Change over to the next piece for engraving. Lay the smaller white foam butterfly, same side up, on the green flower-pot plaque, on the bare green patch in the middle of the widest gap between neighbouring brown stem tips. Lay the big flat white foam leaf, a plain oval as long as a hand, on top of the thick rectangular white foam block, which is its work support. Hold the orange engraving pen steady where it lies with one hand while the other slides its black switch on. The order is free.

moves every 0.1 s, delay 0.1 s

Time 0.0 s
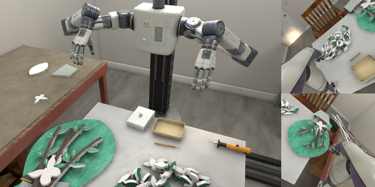C536 R433625503500600500463500407096t515488623i521606624m504606625r487607622l472604602e394614583 L562628454500600500538500593096t515512623i521394624m504394625r487393622l472396602e633624509

hold
Rt500499499i500502499
Rt500492497i500509496m500505498r500503499
Rt499485492i500515491m500514492r500509495l499505497
Rt501480487i500522485m500516489r500515490l499511492
Rt501484488m500515488r500517488l498517485
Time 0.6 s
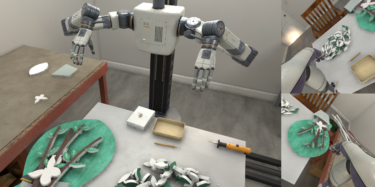C536 R433625503500600500463500407096t515477618i521616619m504616620r487613619l471607600e394614583 L562628454500600500538500593096t515512623i521394624m504394625r487393622l472396602e633624509

Rt500491492i500510491r500511491l499513488
Rm500508494r500508494
Rt499498497i500502498r500505495l499504495
Rt500500499i500499500m500502499r500503498
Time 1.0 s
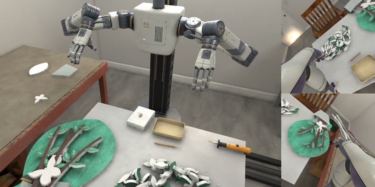C536 R433625503500600500463500407096t515465608i521629608m504629610r487628607l470622587e394614583 L562628454500600500538500593096t515512623i521394624m504394625r487393622l472396602e633624509

R494503505500503500500i500499500r500501499
R483507513500507500500l500502497
R473512521499511500500
R466514526499514500500
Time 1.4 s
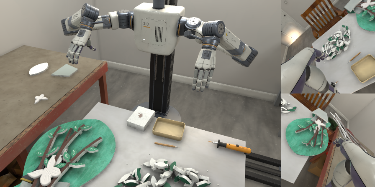C536 R428627506500600500457500410096t515464607i521628608m504630609r487630605l470622587e392615590 L562628454500600500538500593096t515512623i521394624m504394625r487393622l472396602e633624509

R461517530499517500500
R460518531500518500500
R459519532500518500500
R457518532500518500500
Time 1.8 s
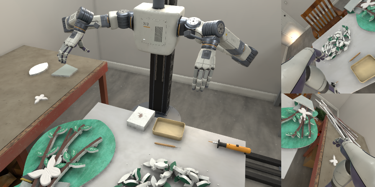C536 R412634518500600499436499423096t515464607i521628608m504630609r487630605l470622587e388616608 L562628454500600500538500593096t515512623i521394624m504394625r487393622l472396602e633624509

R458518532499518500500
R458518532499518500500
R458519533500518500500
R457519533500518501500
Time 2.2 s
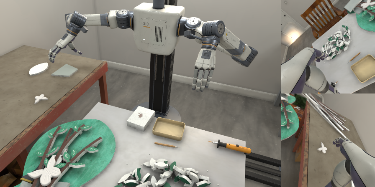C536 R395642532500600497419498442096t515464607i521628608m504630609r487630605l470622587e389615626 L562628454500600500538500593096t515512623i521394624m504394625r487393622l472396602e633624509

R457519532500519501500
R458518532499519500500
R458519532499518500500
R458519533499518500500
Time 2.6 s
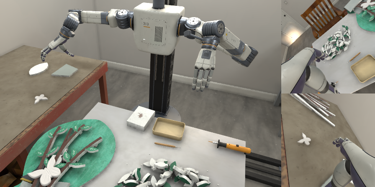C536 R377650545499600497406498466096t515464607i521628608m504630609r487630605l470622587e392611640 L562628454500600500538500593096t515512623i521394624m504394625r487393622l472396602e633624509

R458518533500518500500
R458518532500518501500
R457519532499518501500
R458519532499518500500
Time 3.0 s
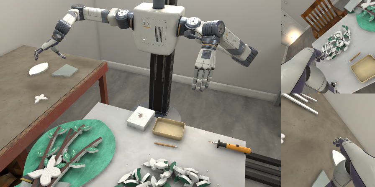C536 R359657559498600496400497491096t515464607i521628608m504630609r487630605l470622587e394608647 L562628454500600500538500593096t515512623i521394624m504394625r487393622l472396602e633624509

R458520533500518500500
R459521531500517501500
R460523530499515501500
R462526530499513501500
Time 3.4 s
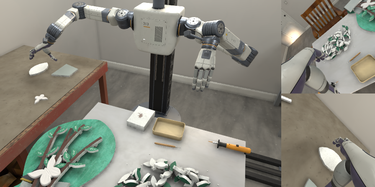C536 R341666572497600496401498516096t515465607i521628608m504630609r487630605l470622587e395607649 L562628454500600500538500593096t515512623i521394624m504394625r487393622l472396602e633624509

R467528526500510500500
R472528521500506500500
R477526517500503501500
R483521513500502501500
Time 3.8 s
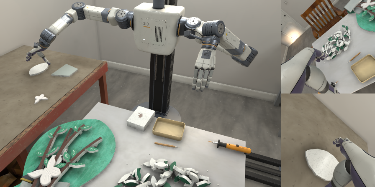C536 R328678582497600496404498528096t515465607i521628608m504630609r487630605l470622587e394608647 L562628454500600500538500593096t515512623i521394624m504394625r487393622l472396602e633624509

R490514508
hold
hold
hold
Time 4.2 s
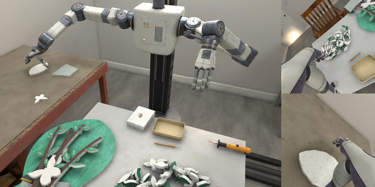C536 R324682585496600496404498530096t515465607i521628608m504630609r487630605l470622587e394609646 L562628454500600500538500593096t515512623i521394624m504394625r487393622l472396602e633624509

R500501500t500501501m500498501r500499501l500501500
R498508501500499500500t500508508i500489510m500487510r500488510l501488511
R497514502t500512510l502489511
R498513502500499501500t500511508i500488509m500488509r500487509l501491508
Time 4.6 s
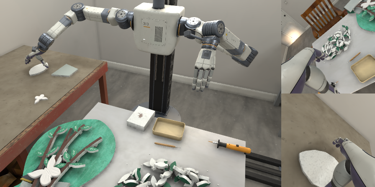C536 R324684585496600496404498529096t515469612i521624613m504623615r487623611l471616593e394609646 L562628454500600500538500593096t515512623i521394624m504394625r487393622l472396602e633624509

R499507501t500508505i500485509m500487508r500487508l501490507
R500503500t500505502i500487507m500487506r500487506l500490507
Rt500504502i500486506m500487504r500488504l500491506
Rt500504502i500494502m500495501r500496501l500498502
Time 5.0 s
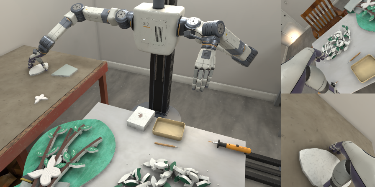C536 R323687586495600496404497528096t515480619i521607624m504606625r487607621l472603603e394610645 L562628454500600500538500593096t515512623i521394624m504394625r487393622l472396602e633624509

Rt500507504m500495500r500495500l500497501
Rt500507504i500497500
Rt500502500m500499500
Rt500506502i500494501m500498501r500495500l500499500
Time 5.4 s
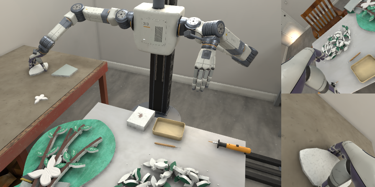C536 R323687586495600496404497528096t515486622i521601625m504601625r487600621l473597606e394610645 L562628454500600500538500593096t515512623i521394624m504394625r487393622l472396602e633624509

Rt500510502i500493501m500496500r500494500l500499501
Rt500512503i500493501
Rt500512503m500496500r500497501
Ri500494501r500497501
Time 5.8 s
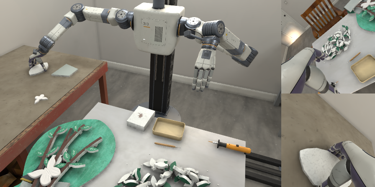C536 R323687586495600496404497528096t515487623i521598625m504599625r487598621l473595607e394610645 L562628454500600500538500593096t515512623i521394624m504394625r487393622l472396602e633624509

Rt499508502i500496501m500499500
R500499500t499504501i500497500r500499500
R500490500t499503501i500498500m500500501
R500479500t499502500
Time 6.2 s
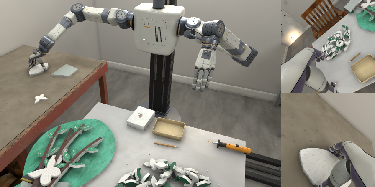C536 R323686586495600496404497528096t515487622i521598625m504599625r487598621l473595607e394609646 L562628454500600500538500593096t515512623i521394624m504394625r487393622l472396602e633624509

R500472500t500502501i500499501
R500471500t500507502i500497501m500499500
R500475500t500512503i500494501m500498499r501498500e501499506
R499481500t500513503m500497499
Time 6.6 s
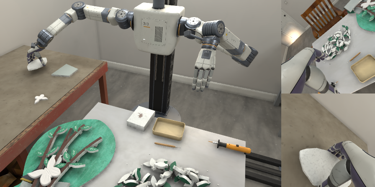C536 R324675586495600496404497528096t515487623i521599625m504599626r487598621l473595607e395607649 L562628454500600500538500593096t515512623i521394624m504394625r487393622l472396602e633624509

R499488500t500513503i500491501m500493500l500499501
Rt499511503m500495500l500496502
Rt499508502i500493500
Rt499507502i500495500m500497500r500498501l500498501
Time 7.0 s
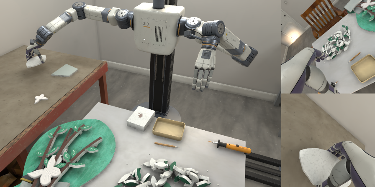C536 R323672586495600496404497528095t515487623i521597625m504597625r488598621l473592608e395607649 L562628454500600500538500593096t515512623i521394624m504394625r487393622l472396602e633624509

Rt500510503 B500500501
Rt500515504i500493501m500496500 B500500510
Rt500516504i500492501r500499500 B500500527
B500500546
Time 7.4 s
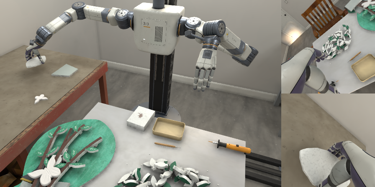C536 R324672579496600495403497525095t515487623i521597625m504598625r488598622l473591608e394607645 L567627455500600500535500594096t515512623i521394624m504394625r487393622l472396602e636624513

B500500558
Rm500495500 B500500563
B500500559
B500500548
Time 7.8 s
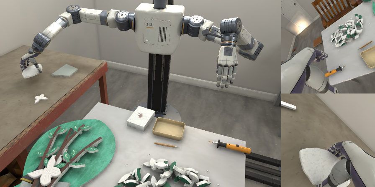C536 R333672543496600495400497508095t515488623i521597624m504598625r488598621l473591608e390607620 L594628463500600500518500598096t515512623i521394624m504394625r487393622l472396602e651624532

B500500530
B500500513
hold
hold
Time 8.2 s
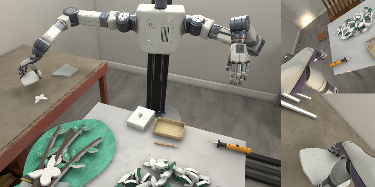C536 R337672533497600495400497503095t515488623i521597624m504598625r488598621l473591608e390607612 L601628467500600500512500599096t515512623i521394624m504394625r487393622l472396602e656624539

hold
hold
R513500495500501500500
R526501491500502500500t500513503i499491501
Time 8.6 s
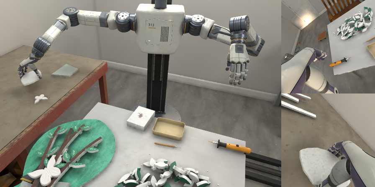C536 R340672532497600495400497504095t515488623i521597624m504598625r488598621l473591608e390607613 L601628467500600500512500599096t515512623i521394624m504394625r487393622l472396602e655624539

R537502486500503500500
R541501484500503500500
R547502482500504500500
R550502482500504500500
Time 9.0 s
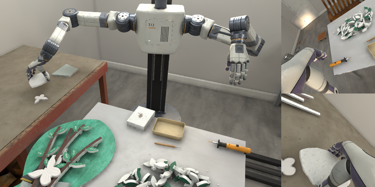C536 R355672526496600494400496508095t515488623i521597624m504598625r488598621l473591608e389609609 L601628467500600500512500599096t515512623i521394624m504394625r487393622l472396602e655624539

R552502481500504499500
R551502481501504499500
R551502480501504499500
R551502480500504500500
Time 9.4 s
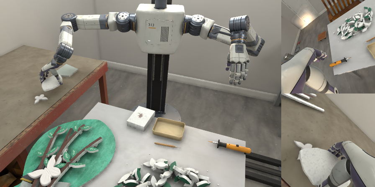C536 R377673518496600495401497514095t515487623i521597624m504598625r488598621l473591608e389615599 L601628467500600500512500599096t515512623i521394624m504394625r487393622l472396602e655624539

R551502481500504500500
R551502481500504499500e506516461
R551502481500504499500
R551502481501504499500
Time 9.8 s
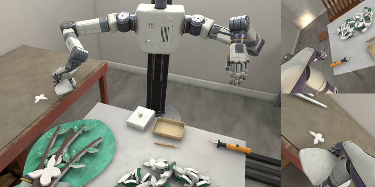C536 R398674510496600494402497520095t515487623i521597624m504598625r488598621l473591608e391622583 L601627467500600500512500599096t515512623i521394624m504394625r487393622l472396602e655624539

R548503482501504499500e511501457
R545502483500503500500e512484456
R544501483500503500500e514477456
R547501483501504499500e519480454
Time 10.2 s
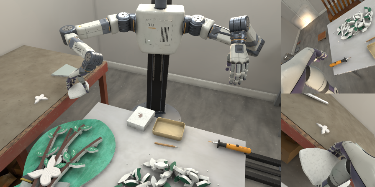C536 R420675502496600495403497525095t515487623i521597624m504598625r488598621l473591608e396619565 L601628467500600500512500599096t515512623i521394624m504394625r487393622l472396602e655624539

R550501482500504499500e525484452
R551502481500504500500e529485452
R551502481500504500500e533488454
R551501481501504499500e536485455
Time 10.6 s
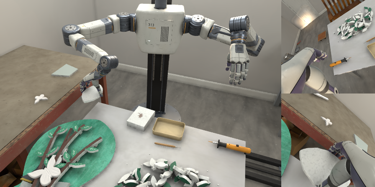C536 R438675495495600495405497531095t515487623i521597624m504598625r488598621l473591608e408613545 L601628467500600500512500599096t515512623i521394624m504394625r487393622l472396602e655624539

R552501481500504499500e542479458
R551502482500504500500e545475461
R551501481500504500500e548476465
R551501481500504499500t500512503i500491502m500495501r499499500e553476468
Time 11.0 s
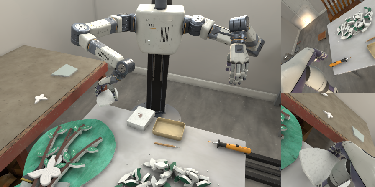C536 R460676487495600496407497537095t515487623i521597624m504598625r488598621l473591608e426604529 L601627467500600500512500599096t515512623i521394624m504394625r487393622l472396602e655624539

R552503481500504499500e557478472
R551503481500504499500e559483476
R550505481500503500500e555496481
R548510482500503500500
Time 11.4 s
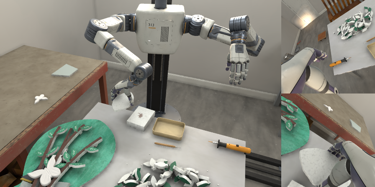C536 R481677479495600496409497542095t515487623i521597625m504597626r487598621l473591608e450598518 L601628467500600500512500599096t515512623i521394624m504394625r487393622l472396602e655624539

R543516485
R536519487500502499500
R528519490
R521517492
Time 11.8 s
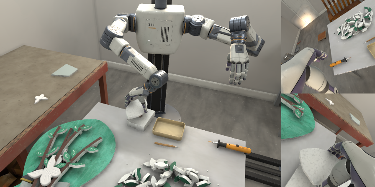C536 R497684474495600497411497545095t515487623i521597625m504597626r487598621l473591608e467606514 L601628467500600500512500599096t515512623i521394624m504394625r487393622l472396602e655624539

R512512495e513516498
R505506498e503509500
hold
hold
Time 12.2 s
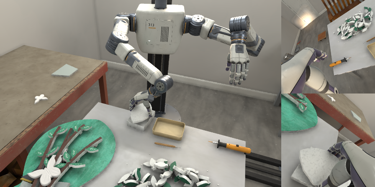C536 R500688473496600497410498545095t515487623i521597625m504597626r487598621l473591608e470610514 L601628467500600500512500599096t515512623i521394624m504394625r487393622l472396602e655624539

hold
R500501500t499512503r501498500
R499504500
R499506500
R499506500
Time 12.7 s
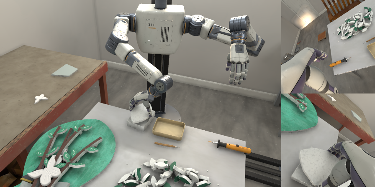C536 R500689473496600497410498544095t515487623i521597625m504597626r487597621l473591608e470611514 L601628467500600500512500599096t515512623i521394624m504394625r487393622l472396602e655624539

R500506500499500501500e500508500
R500506500
R500506500
R499506500e499507500
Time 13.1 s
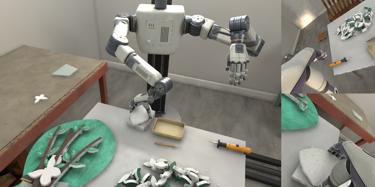C536 R500691473495600496410497545095t515487623i521597625m504597626r487597621l473591608e470613514 L601628467500600500512500599096t515512623i521394624m504394625r487393622l472396602e655624539

R500506501e499509500
R500506500
R500500500
R500499500
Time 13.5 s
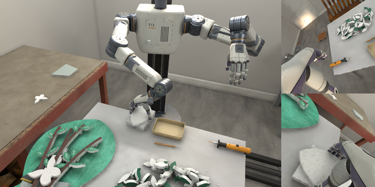C536 R500692473495600496410498545095t514487623i521596625m504597626r488597621l473591608e470615514 L601627467500600500512500599096t515512623i521394624m504394625r487393622l472396602e655624539

hold
hold
hold
hold
Rt500508502i500495500m500498500r500499500
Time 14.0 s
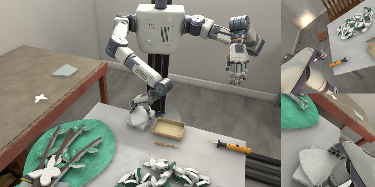C536 R500692473495600496411497545095t514486622i521596625m504597626r487597621l473591608e470615514 L601628467500600500512500599096t515512623i521394624m504394625r487393622l472396602e655624539

Rt500501500i500499500m500499500r500499500
Rt500498499i500502500m500502500r500502500l500502499
Rt500496498i500504500m500504500r500504500l500504499
Rt500494496i500509499m500512498r500509499l500510496
Rt503489493i500517493m500516494r500516495l500517491
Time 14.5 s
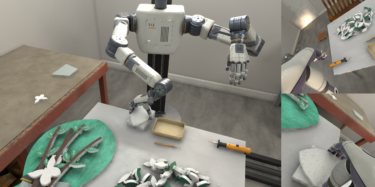C536 R500692473495600496410497545096t514482620i521602625m504602625r487602621l473595607e470615514 L601628467500600500512500599096t515512623i521394624m504394625r487393622l472396602e655624539

Rt501495497i500513494m500513495r500514495l500514492
Rt502500500i500506496
Rt499503502i500504497l499505496
Ri500503497l499504497
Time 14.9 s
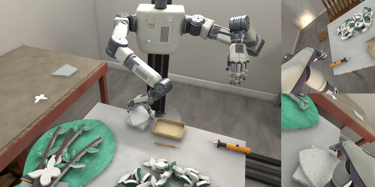C536 R500692473495600496411497545096t516478618i521611622m504615620r487616616l472609599e470615514 L601628467500600500512500599096t515512623i521394624m504394625r487393622l472396602e655624539

R500497500t501500500i500504497
R500490500t500501500i500504497
R499479500i500504497
R496468500500499500500i500504497
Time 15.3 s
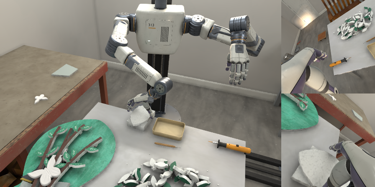C536 R500688473495600496410497544096t516479618i521611622m504615620r487616616l472612597e469613514 L601628467500600500512500599096t515512623i521394624m504394625r487393622l472396602e655624539

R488466502501497500500i501504497
R470473506501493500500i501504497
R454484510501490500500i500504497
R445492511501488500500i500503497e450476514
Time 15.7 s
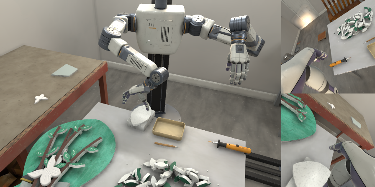C536 R489677475495600496407497536096t516479618i521611622m504615620r487616616l472612597e456603516 L601628467500600500512500599096t515512623i521394624m504394625r487393622l472396602e655624539

R444495511501487500500i500503497e454471518
R445496512501487500500i500504497e455475521
R445496512501487500500i500504497e454482524
R444498512502487500500i500504497e451492528
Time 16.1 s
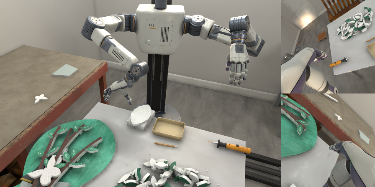C536 R466675480496600496402497518096t516479618i521611622m504615620r487616616l472612597e436593525 L601628467500600500512500599096t515512623i521394624m504394625r487393622l472396602e655624539

R443497511501487500500i501504497e451495532
R443497511501488500500i501504497
R445496511501488500500i500504497
R445497512501487500500i500504497
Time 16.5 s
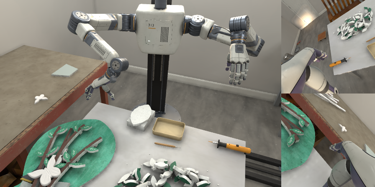C536 R439674485498600497400497497096t516479618i521611622m504615620r487616616l472612597e417592539 L601628467500600500512500599096t515512623i521394624m504394625r487393622l472396602e655624539

R445497512501487500500i500504497e458510545
R445497512500488500500i500504497e459518549
R444497512500488500500i500504497e463522552
R444497511500487501500i500504497e469518553
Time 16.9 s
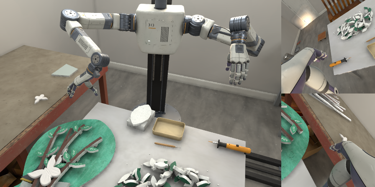C536 R419673489498600498402498481096t516479618i520611622m504615620r487616616l472612597e400597560 L601628467500600500512500599096t515512623i521394624m504394625r487393622l472396602e655624539

R444497511501487501500i501504497
R445497511501487500500i501503497
R444498512501487500500e484519549
R444497512500488500500i500502498e488518547
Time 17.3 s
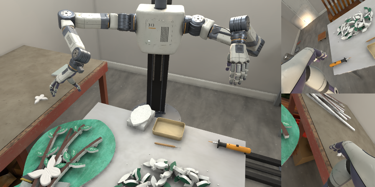C536 R396671494499600499407498462096t516479618i521613620m504615620r487616616l472612597e391604580 L601628467500600500512500599096t515512623i521394624m504394625r487393622l472396602e655624539

R444499512500488500500e493512539
R445502511500488500500
R447507511500490501500
R449513511500493501500
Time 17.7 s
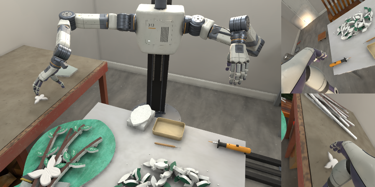C536 R372672499499600499415499448096t516479618i521615619m504615620r487616616l472612597e389608595 L601628467500600500512500599096t515512623i521394624m504394625r487393622l472396602e655624539

R456517509500495500500
R467518506500497500500
R478515504
R490508502
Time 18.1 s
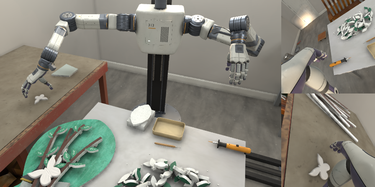C536 R358679502499600500418499443096t516479618i521615619m504615620r487616616l472612597e389610597 L601628467500600500512500599096t515512623i521394624m504394625r487393622l472396602e655624539

hold
hold
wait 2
Rt500501501i499498501m500489502r500495502
Rt499504503i496495503m500458495r500467503l501485508
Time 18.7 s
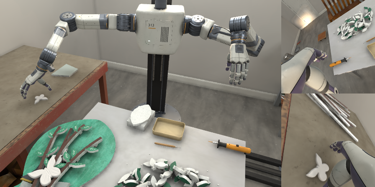C536 R357680502498600500417498444096t516479618i521615619m504613621r487615617l472612597e389610597 L601628467500600500512500599096t515512623i521394624m504394625r487393622l472396602e655624539

Rt500507504i495492504m501436471r501434482l504451507
Rt500508504i496492504m502446456r502435456l507431482
Ri498495502m501473462r503463450l505447454
Rl503479457
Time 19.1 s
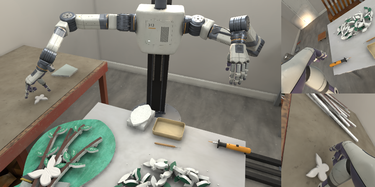C536 R357680502498600500417498444072t515487623i516605624m505544578r490540572l478538572e389610597 L601628467500600500512500599096t515512623i521394624m504394625r487393622l472396602e655624539

Rm501498493l500498479
Rl501500497
R500501500t500511501i500491501r500500499l501501498
R501504500i500489501r500500499
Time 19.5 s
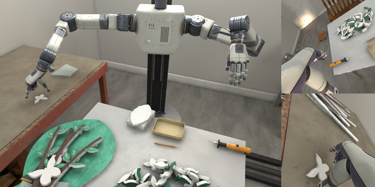C536 R357680502498600499417498444067t515491624i516603625m506543574r490540567l479538561e389610597 L601628467500600500512500599096t515512623i521394624m504394625r487393622l472396602e655624539

R501506500t500514501i500486501
R502506500t500512500i500487500
R501506501t500505500i500498500
R501506501499500500500t500506500i500494500m500500499r500500499l500500499
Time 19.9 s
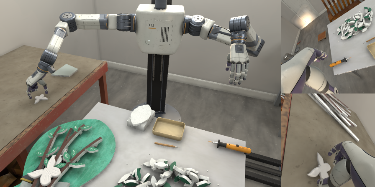C536 R358682502498600500417498444044t515506624i516587625m506543574r490540566l479539560e389610596 L601628467500600500512500599096t515512623i521394624m504394625r487393622l472396602e655624539

R501506500t500501500i500499500m500500501r500501500l500499500
R501506500t500505500i500493500m500501500r500500499l500500499
R501506500t500501500i500497500m500500501r500500501l500500501
R500506500t500502500i500497500r499500500l500501500
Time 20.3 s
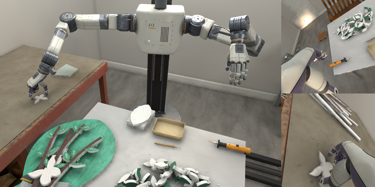C536 R358685502498600499417498444039t515510624i516583625m506544574r490540566l479539559e389611596 L601628467500600500512500599096t515512623i521394624m504394625r487393622l472396602e655624539

R500505500r500500501l500500501
R500506500t500502500i500496500m500500499r500500499l500500499
R500506500i499500500m500500499r501500500l500499500
R500506500r499500500
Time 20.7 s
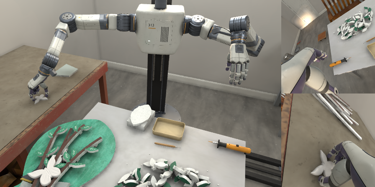C536 R358687502498600498418498444036t515510624i515580625m506543574r490540566l478539559e389611595 L601628467500600500512500599096t515512623i521394624m504394625r487393622l472396602e655624539

R500500500r500500501
Ri500501500m500500501
hold
hold
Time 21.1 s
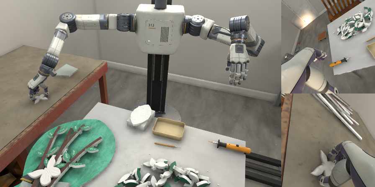C536 R358687502499600499418498444037t515511624i515582625m506543574r490540567l478539560e389611595 L601628467500600500512500599096t515512623i521394624m504394625r487393622l472396602e655624539

hold
hold
Rt500509500i500490500
Rt500512500i500488500
Rt500511500i500488500
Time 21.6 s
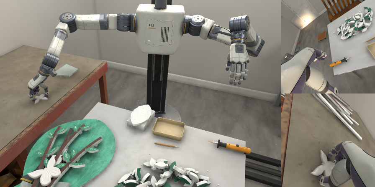C536 R358687502498600499418498444030t515515625i515577626m506543575r490540567l478539560e389611595 L601628467500600500512500599096t515512623i521394624m504394625r487393622l472396602e655624539

Ri500494500
Rt500502499i501496499m500500499r500500499
Rt500506498i501492498m500500497r500500497l501501498
Rt500507498i501491498
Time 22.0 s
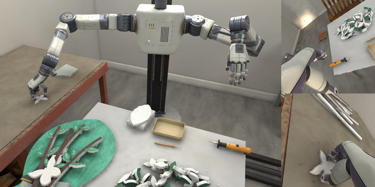C536 R358687502498600499417498444025t515518624i515572625m506543573r490540565l479539559e389611595 L601628467500600500512500599096t515512623i521394624m504394625r487393622l472396602e655624539

Rt501510499i501491499m500500497r500500497l501501497
Rm500500497r500500497
Rm500500497r500500497l500500498
Rt501510499i501490498m500500497r500500497l500500498
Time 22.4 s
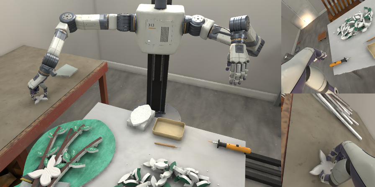C536 R358687502498600499417498444024t515519624i515572626m506543569r490540562l479540556e389611595 L601628467500600500512500599096t515512623i521394624m504394625r487393622l472396602e655624539

R501496499
R503483498m500500497r500500497l500501498
R509473493
R520471484500501500500m500500497r500501497l500501498
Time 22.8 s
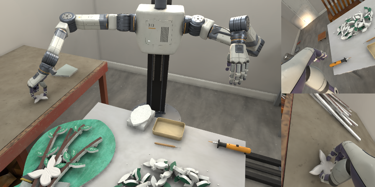C536 R360681501498600498417498444023t515519625i515571626m506543566r490540559l479541554e389610596 L601628467500600500512500599096t515512623i521394624m504394625r487393622l472396602e655624539

R531478475
R538490469501502500500
R542500466501502500500m500501498r499501499l500501498
R544504465500502500500e509489456
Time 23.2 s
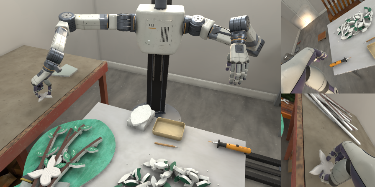C536 R374675489498600499416498446024t515519625i515571626m506544564r490541557l478541552e390608585 L601628467500600500512500599096t515512623i521394624m504394625r487393622l472396602e655624539

R544503465500502500500e511491457
R544502465500502500500m500501500r500502499e514492456
R544504465
R544504465500502500500
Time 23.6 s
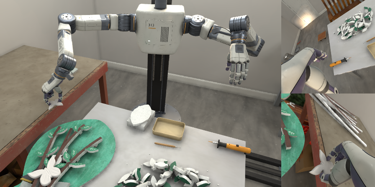C536 R393676474498600499415498448024t515519625i515571626m506545563r490543556l478542551e396604566 L601627467500600500512500599096t515512623i521394624m504394625r487393622l472396602e655624539

R544504465
R544503465500502500500
R544503465500502500500
R544503465500502500500
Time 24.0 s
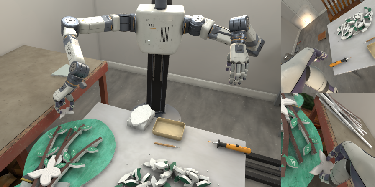C536 R411678460498600499413498450024t515519625i515571626m506545563r490543555l478542550e406604548 L601628467500600500512500599096t515512623i521394624m504394625r487393622l472396602e655624539

R544504465500502500500
R543505465
R539508469500501500500
R535512473
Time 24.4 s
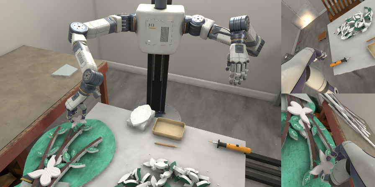C536 R429680446499600500412499452024t515519625i515571626m506545563r490543555l478542550e421608532 L601628467500600500512500599096t515512623i521394624m504394625r487393622l472396602e655624539

R528515478500501500500
R521516483
R514513488
R507508495
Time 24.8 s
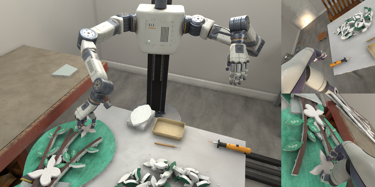C536 R438686438499600500412499453024t515519625i515571626m506545563r490543555l478542550e432613525 L601628467500600500512500599096t515512623i521394624m504394625r487393622l472396602e655624539

hold
R500500500499500500500
hold
hold
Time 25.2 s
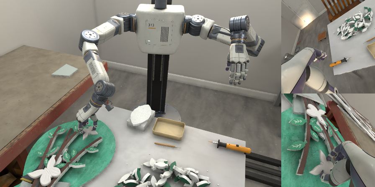C536 R439687438499600499412498453024t515519625i515571626m506545563r490543555l478542550e433613524 L601628467500600500512500599096t515512623i521394624m504394625r487393622l472396602e655624539

R500501500
R500503501
R500505501
R500505501
R501505500
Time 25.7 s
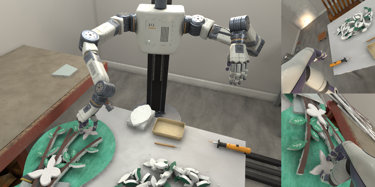C536 R439689438499600499412498453024t515519625i515571626m506545563r490543555l478542550e433614524 L601628467500600500512500599096t515512623i521394624m504394625r487393622l472396602e655624539

R501505500
R501506500
R501506501
R501506501
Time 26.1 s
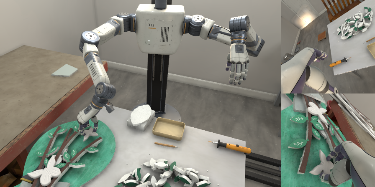C536 R439691438499600499412498453024t515519625i515571626m506545563r490543555l478542550e433615524 L601628467500600500512500599096t515512623i521394624m504394625r487393622l472396602e655624539

R501505501
R500505500
R500506500
R500506500
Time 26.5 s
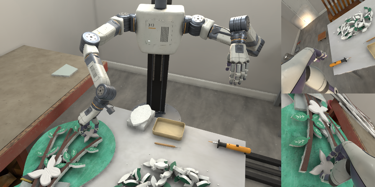C536 R440693438499600499412498453024t515519625i515571626m506545563r490543555l478542550e434616524 L601628467500600500512500599096t515512623i521394624m504394625r487393622l472396602e655624539

R500506500
R500505500
R500505500
R501506500
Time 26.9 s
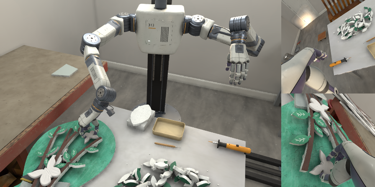C536 R440695438499600499412498453024t515519625i515571626m506545563r490543555l478542550e434618524 L601628467500600500512500599096t515512623i521394624m504394625r487393622l472396602e655624539

R500506500
R500506500
R500505500
R500500500
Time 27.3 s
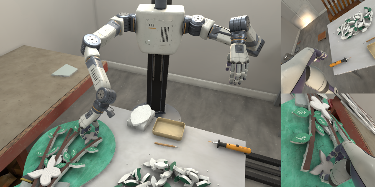C536 R440697438499600499412498453024t515519625i515571626m506545563r490543555l478542550e435619524 L601628467500600500512500599096t515512623i521394624m504394625r487393622l472396602e655624539

hold
hold
hold
hold
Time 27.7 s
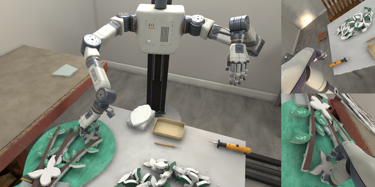C536 R440697438499600499412498453024t515519625i515571626m506545563r490543555l478542550e435619524 L601628467500600500512500599096t515512623i521394624m504394625r487393622l472396602e655624539

hold
Rt502509498i501491498 L499501499
Rt500504499i500496499 L494506496500504501500
Rt499500500i500501500 L488513492500507502500
Rt499498500i500502500 L483518488500510503500
R500499500t500496500i500504500 L479520485500512503500
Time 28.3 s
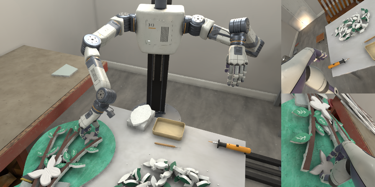C536 R440697438499600499412498453026t515518624i515573625m506545563r490543555l478542550e435619524 L598631465498600500519500598096t515512623i521394624m504394625r487393622l472396602e654627537

R500492500t500489500i500513500m500499503r500498502l500499502 L477523484500514504500
R500483500t500488500i500515500m500499506r500499504l500499503 L475525483500515504500
R501471500t500493500i500509500m500500506r500498507l501498506 L475527482500515504500
R503462500500499500500m500500506l501499503 L474527482500515504500
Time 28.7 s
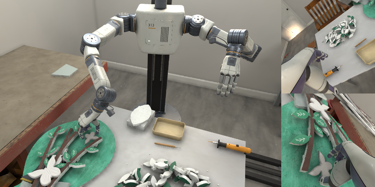C536 R440693438499600499412498453043t515507625i515586626m506544567r490542558l478541553e433615524 L588641458493600501539501592096t515512623i521394624m504394625r487393622l472396602e649633533

R514459501499497499500t500501500m500499505r500499502l500500502 L474527482500515504500
R529464502498494498500m500499504r500500502l500500502 L474526482500515504500
R544479503497491497500r500500502 L474526482500515505500
R553493503497489496500m500500501 L474527482499515505500
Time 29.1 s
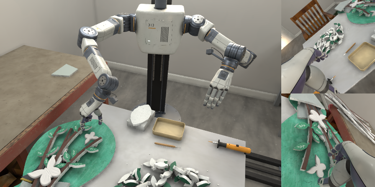C536 R448677439500600497415499448043t515507625i515587626m506543573r490541563l478540557e432607525 L577652450488599504558503581096t515512623i521394624m504394625r487393622l472396602e640639527

R556502503497488495500r500500502l500500502 L475527481499515504500
R557503503496488495500 L474526481500515504500
R556503503496488495500 L474525482500515504500
R557503504496488495500l501499501 L474526482500515504500
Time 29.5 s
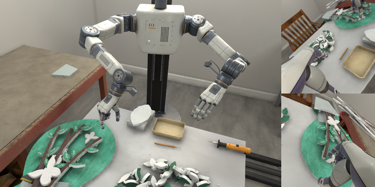C536 R472677440508599492425500434043t515507625i515587626m506543574r490541565l478540559e436607523 L566663443483598508574508567096t515512623i521394624m504394625r487393622l472396602e629644520

R555503504496488496500 L476525483500514504500
R556503503496488496500 L476524483500513504500
R554503503496489495500 L479521485499512503500
R550502503496490495500 L482518487499510503500
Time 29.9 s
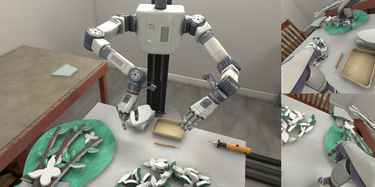C536 R495678441515598488437501422043t515507625i515587626m506543574r490541566l479539560e444609519 L555673436479597512586512550096t515512623i521394624m504394625r487393622l472396602e615645513

R541502503497491496500 L486514490499508502500
R531501502498493498500 L489511493500507502500
R517501501499496499500 L494507496
R506500500 L497502498
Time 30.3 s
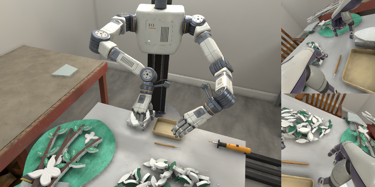C536 R512679442521597487447500415043t515507625i515587626m506543574r490541566l479539560e449611518 L549679432478596514591515540096t515512623i521394624m504394625r487393622l472396602e605644509

hold
R500499500
hold
hold
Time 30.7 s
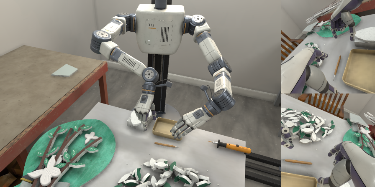C536 R512679442521597487447500415043t515507625i515587626m506543574r490541566l479539560e449611518 L549679432478596514590515540096t515512623i521394624m504394625r487393622l472396602e605644509

hold
L501500499
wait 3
Lt505497501i500497499m500499500
Lt534476501i501487494m500492499r500497499
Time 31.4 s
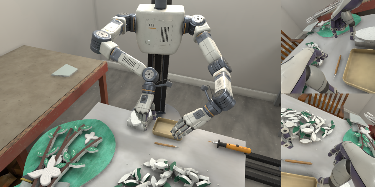C536 R512679442521597487447500415043t515507625i515587626m506543574r490541566l479539560e449611518 L550679431478596514590515540096t515512623i521394624m504394625r487393622l472396602e605643509

Lt557446489i503478488m500478495r499488496l498496497
Lt552421469i505469477m500465486r497476488l494493495
Lt514413454i504475480m500469484r496473484l491487489
Lt484435462m501481487l491485486
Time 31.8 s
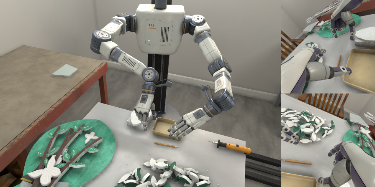C536 R512679442521597487447500415043t515507625i515587626m506543574r490541566l479539560e449611518 L550679431478596514590515540055t581431594i525364605m504359613r485370611l467391599e605643509

Li501494494m501490491r498490492l494489489
Lt488491497i501500500m500496496r499496496
Lt497504507i502507507m500523514r500508506l498498498
Lt493511513i502518515m500580516r503554519l502521512
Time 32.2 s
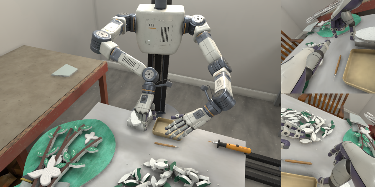C536 R512679442521597487447500415043t515507625i515587626m506543574r490541566l479539560e449611518 L550679431478596514590515540029t559399576i527359601m504351606r483360603l462382591e605643509

Lt484516515i502523516m501605476r506595493l510564508
Lt475517512i502516510m501577441r506586452l516578475
Lt482511505i501511506r503544440l512553451
Lt491507502i500509504r501507463
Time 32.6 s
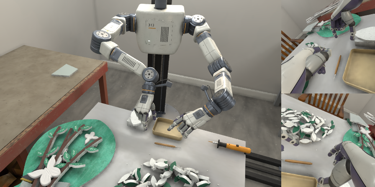C536 R512679442521597487447500415043t515507625i515587626m506543574r490541566l479539560e449611518 L550679431478596514590515540000t538417594i529382618m505461577r489462582l473459585e605643509

Lt498502499m500499494l502500483
Lt500502500r500499496l501499495
Lt500502500 B501503503
B504514512
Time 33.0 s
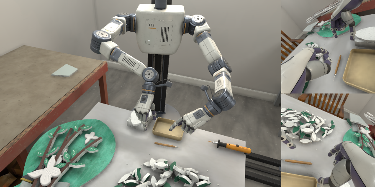C536 R512679442521597487447500415043t515507625i515587626m506543574r490541566l479539560e450611517 L550679431478596514590515540000t534421594i529390621m505460564r490462559l478463555e606643509

L501501500t499501500 B507528524
R504501499500500500500 B512542536
B516552544
B519557549
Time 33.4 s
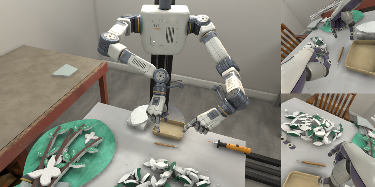C536 R537679436523597488454500411043t515507625i515587626m506543574r490541566l479539560e474611504 L576679429477597512587515547000t533422594i529390621m505460564r490462559l478463555e630643511

B521557549
B521552547
B520543540
B516530529
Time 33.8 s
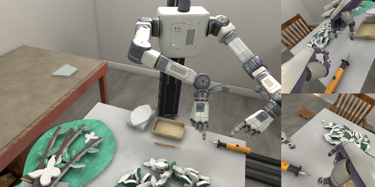C536 R585679428524597492467500406043t515507625i515587626m506543574r490541566l479539560e510611486 L624679426475596509579515559000t533422594i529390621m505460564r490462559l478463555e664644514

B509517516
hold
hold
hold
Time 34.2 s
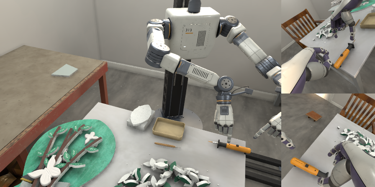C536 R598679426524597493471500404043t515507625i515587626m506543574r490541566l479539560e518611483 L637679425474596508577515562000t533422594i529390621m505460564r490462559l478463555e671644515

hold
hold
hold
hold
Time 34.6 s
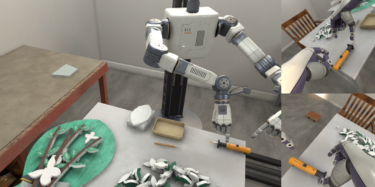C536 R598679426524597493470500404043t515507625i515587626m506543574r490541566l479539560e518611483 L637679425475596508577515562000t533422594i529390621m505460564r490462559l478463555e671644515

hold
hold
hold
R500514501500501500500t500510500i500490500 L498505501
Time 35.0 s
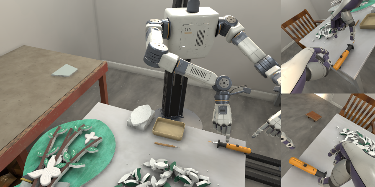C536 R598679426524597493470500404043t515507625i515587626m506543574r490541566l479539560e518611483 L637679425475596508577515562000t533422594i529390621m505460564r490462559l478463555e671643515

R501527503t500511500i500489500 L496510502
R501534503500501500500t500510500i500489500 L495514502500501500500
R501531502500501500500t500509500i500488500 L495515502
R500526501t500509500i500487500 L495516503500501500500
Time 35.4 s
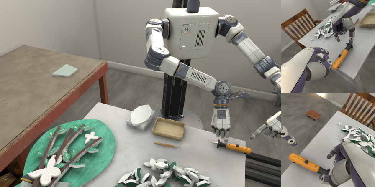C536 R598690427524597492469500405026t515518625i515575626m506543574r490541566l479539560e520618483 L635683426475596508577515561000t533422594i529390621m505460564r490462559l478463555e670646516

R500519500t500509500i501488500 L494516504
R500512501t500511500 L494515503
R500507500t500503499i500495499 L495514502
R500503500t501508498i501490497m500500498r500500499l500500498 L496513502500501500500
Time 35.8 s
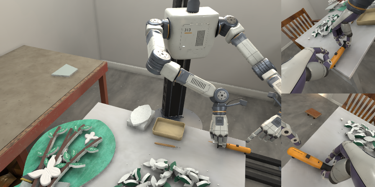C536 R598697427524597492469500405008t515530625i516562626m506543574r490541566l479539560e521621483 L633690427475596508578515561000t533422594i529390621m505460564r490462559l478463555e669649517

Rt500503499i500497499m500500501r500499500l500500499 L496512502
Rt501509498i501493498m500500499r500500499 L496510501
Rt501515496i502487496m500500497r500500497l500501498 L497509501
Rt502518494i503484494l501500497
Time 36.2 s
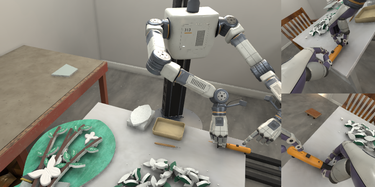C536 R598697427524597492469500405006t515531624i516560625m507543573r490540565l479539559e521621483 L631694428475597508578515560000t533422594i529390621m505460564r490462559l478463555e667651517

Rt501517495m500500497r500500497l501501497
Rt501515496i502486495m500500497r500500497l501501498
Rt501514496i502487495m500500497l500500498
Rt501512496i502488496m500500497r500500497l500500498
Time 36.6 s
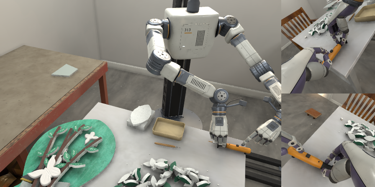C536 R598697427524597492469500405005t515531624i516559625m507544569r490540561l479540555e521621483 L631695428475597508578515560000t533422594i529390621m505460564r490462559l478463555e667651517

Rt501511497i502490497m500500497l500500498
Rt500510497i501491497m500500497r500501497l500501498
Rt500509497m500500497l500501498 L499500500
Rt500509498i501492498m500501498
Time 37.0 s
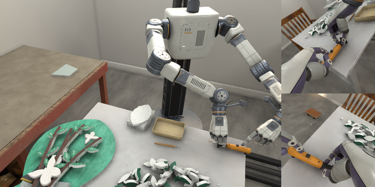C536 R598697427524597492469500405005t515531624i516559625m507544565r490541558l479541552e521621483 L631695428475597508578515560000t533422594i529390621m505460564r490462559l478463555e667651517

Rt500508498m500501498r499501499l500501499
Rt500510497i501491497
Rt500509498i501492497r499501499
Rt501513497i502488496r500501500
Rt501517495i503485494
Ri503484494r500501500
Rt501517494
Ri502484494
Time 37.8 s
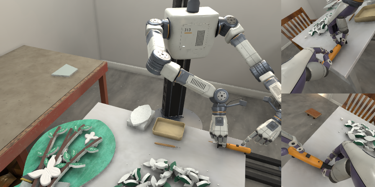C536 R598697427524597492469500405005t515532624i516559625m507545563r490543556l478542551e521621483 L631695428475596508578515560000t533422594i529390621m505460564r490462559l478463555e667651517

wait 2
L500501500
L499504500
L498505500500500499500
L496504501
L495502501
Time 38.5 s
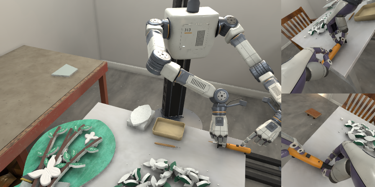C536 R598697427524597492469500405005t515532624i516559625m507545563r490543556l478542551e521621483 L630696428476597508579515560000t533422594i529390621m505460564r490462559l478463555e667652517

L495501501
L495501501
L494501502
hold
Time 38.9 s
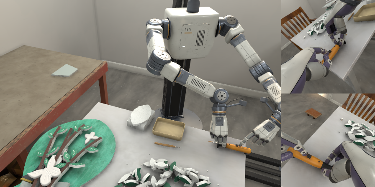C536 R598697427524597492469500405005t515532624i516559625m507545563r490543556l478542551e521621483 L628697429476597508579515560000t533422594i529391621m505460564r490462559l478463555e667653518

L498500501
hold
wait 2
Rt500508498i501492498 L501496499
Rt499500500i500499500 L503491499
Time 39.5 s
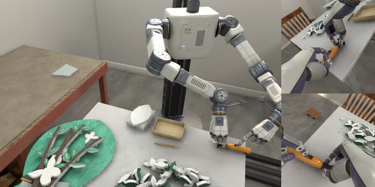C536 R598697427524597492469500405005t515532624i516559625m507545563r490543556l478542551e521621483 L627697429476597508578514560000t533422594i529391621m505460564r490462559l478463555e667653518

Rt500498500i500502500 L505486498
Rt500496500i500504500 L506485498
Rt500490500i499512500m500500502r500499502l500499501 L508481497
R500500500t500476499i499526499m500497504r500498504l500499503 L511479496
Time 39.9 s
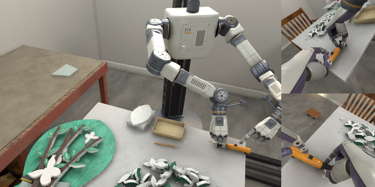C536 R598697427524597492469500405010t515528624i516563625m507545563r490543556l478542551e521621483 L629691429476597508579515560000t533422594i529391621m505460564r490462559l478463555e669651517

R499494500t500471500i499530500m500499507r500499503l500499503 L514476495
R497487501t500480500i500521500m500500506r500499506l501498506 L515474495
R494479501m499500506 L515474495
R493474502m499500505r500499505l500500503 L513476496
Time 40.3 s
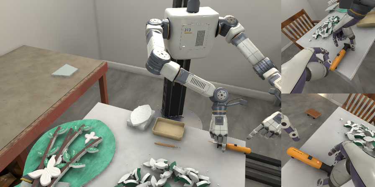C536 R597693427524597492469500405054t515500624i515594626m507543571r490541563l479539557e519618483 L636679426476597508579515560000t533422594i529391621m505460564r490462559l478463555e670645515

R492467502r500500502l500500502 L512478496
R491463503r500500502 L511481496
R491462503r500500501 L510484497
R491465503500500500500 L507487498
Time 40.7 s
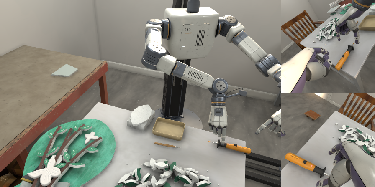C536 R593680428524597492469500405054t515499624i515594626m506543574r490540566l478539559e513610483 L640672425476597508579515560000t533422594i529391621m505460564r490462559l478463555e671639513

R493472503 L504493499
R494478502 L502498499
R497488501
hold
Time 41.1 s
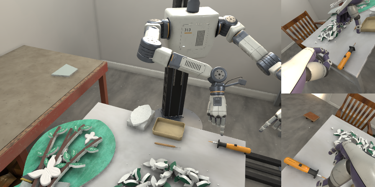C536 R591668429525597492469500405054t515499624i515594626m506543574r490540566l478539559e509604484 L642669425476597508579515560000t533422594i529391621m505460564r490462559l478463555e671638513

hold
hold
hold
hold
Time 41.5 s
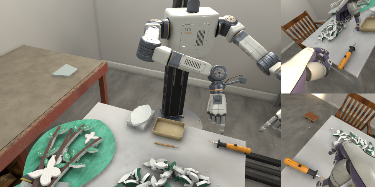C536 R591668429525597492469500405054t515499624i515594626m506543574r490540566l478539559e509604484 L642669425476597508579514560000t533422594i529391621m505460564r490462559l478463555e671638513

hold
hold
hold
hold
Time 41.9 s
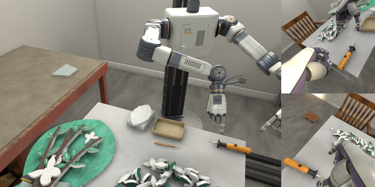C536 R591668429525597492469500405054t515499624i515594626m506543574r490540566l478539559e509604484 L642669425476597508579514560000t533422594i529391621m505460564r490462559l478463555e671638513

done
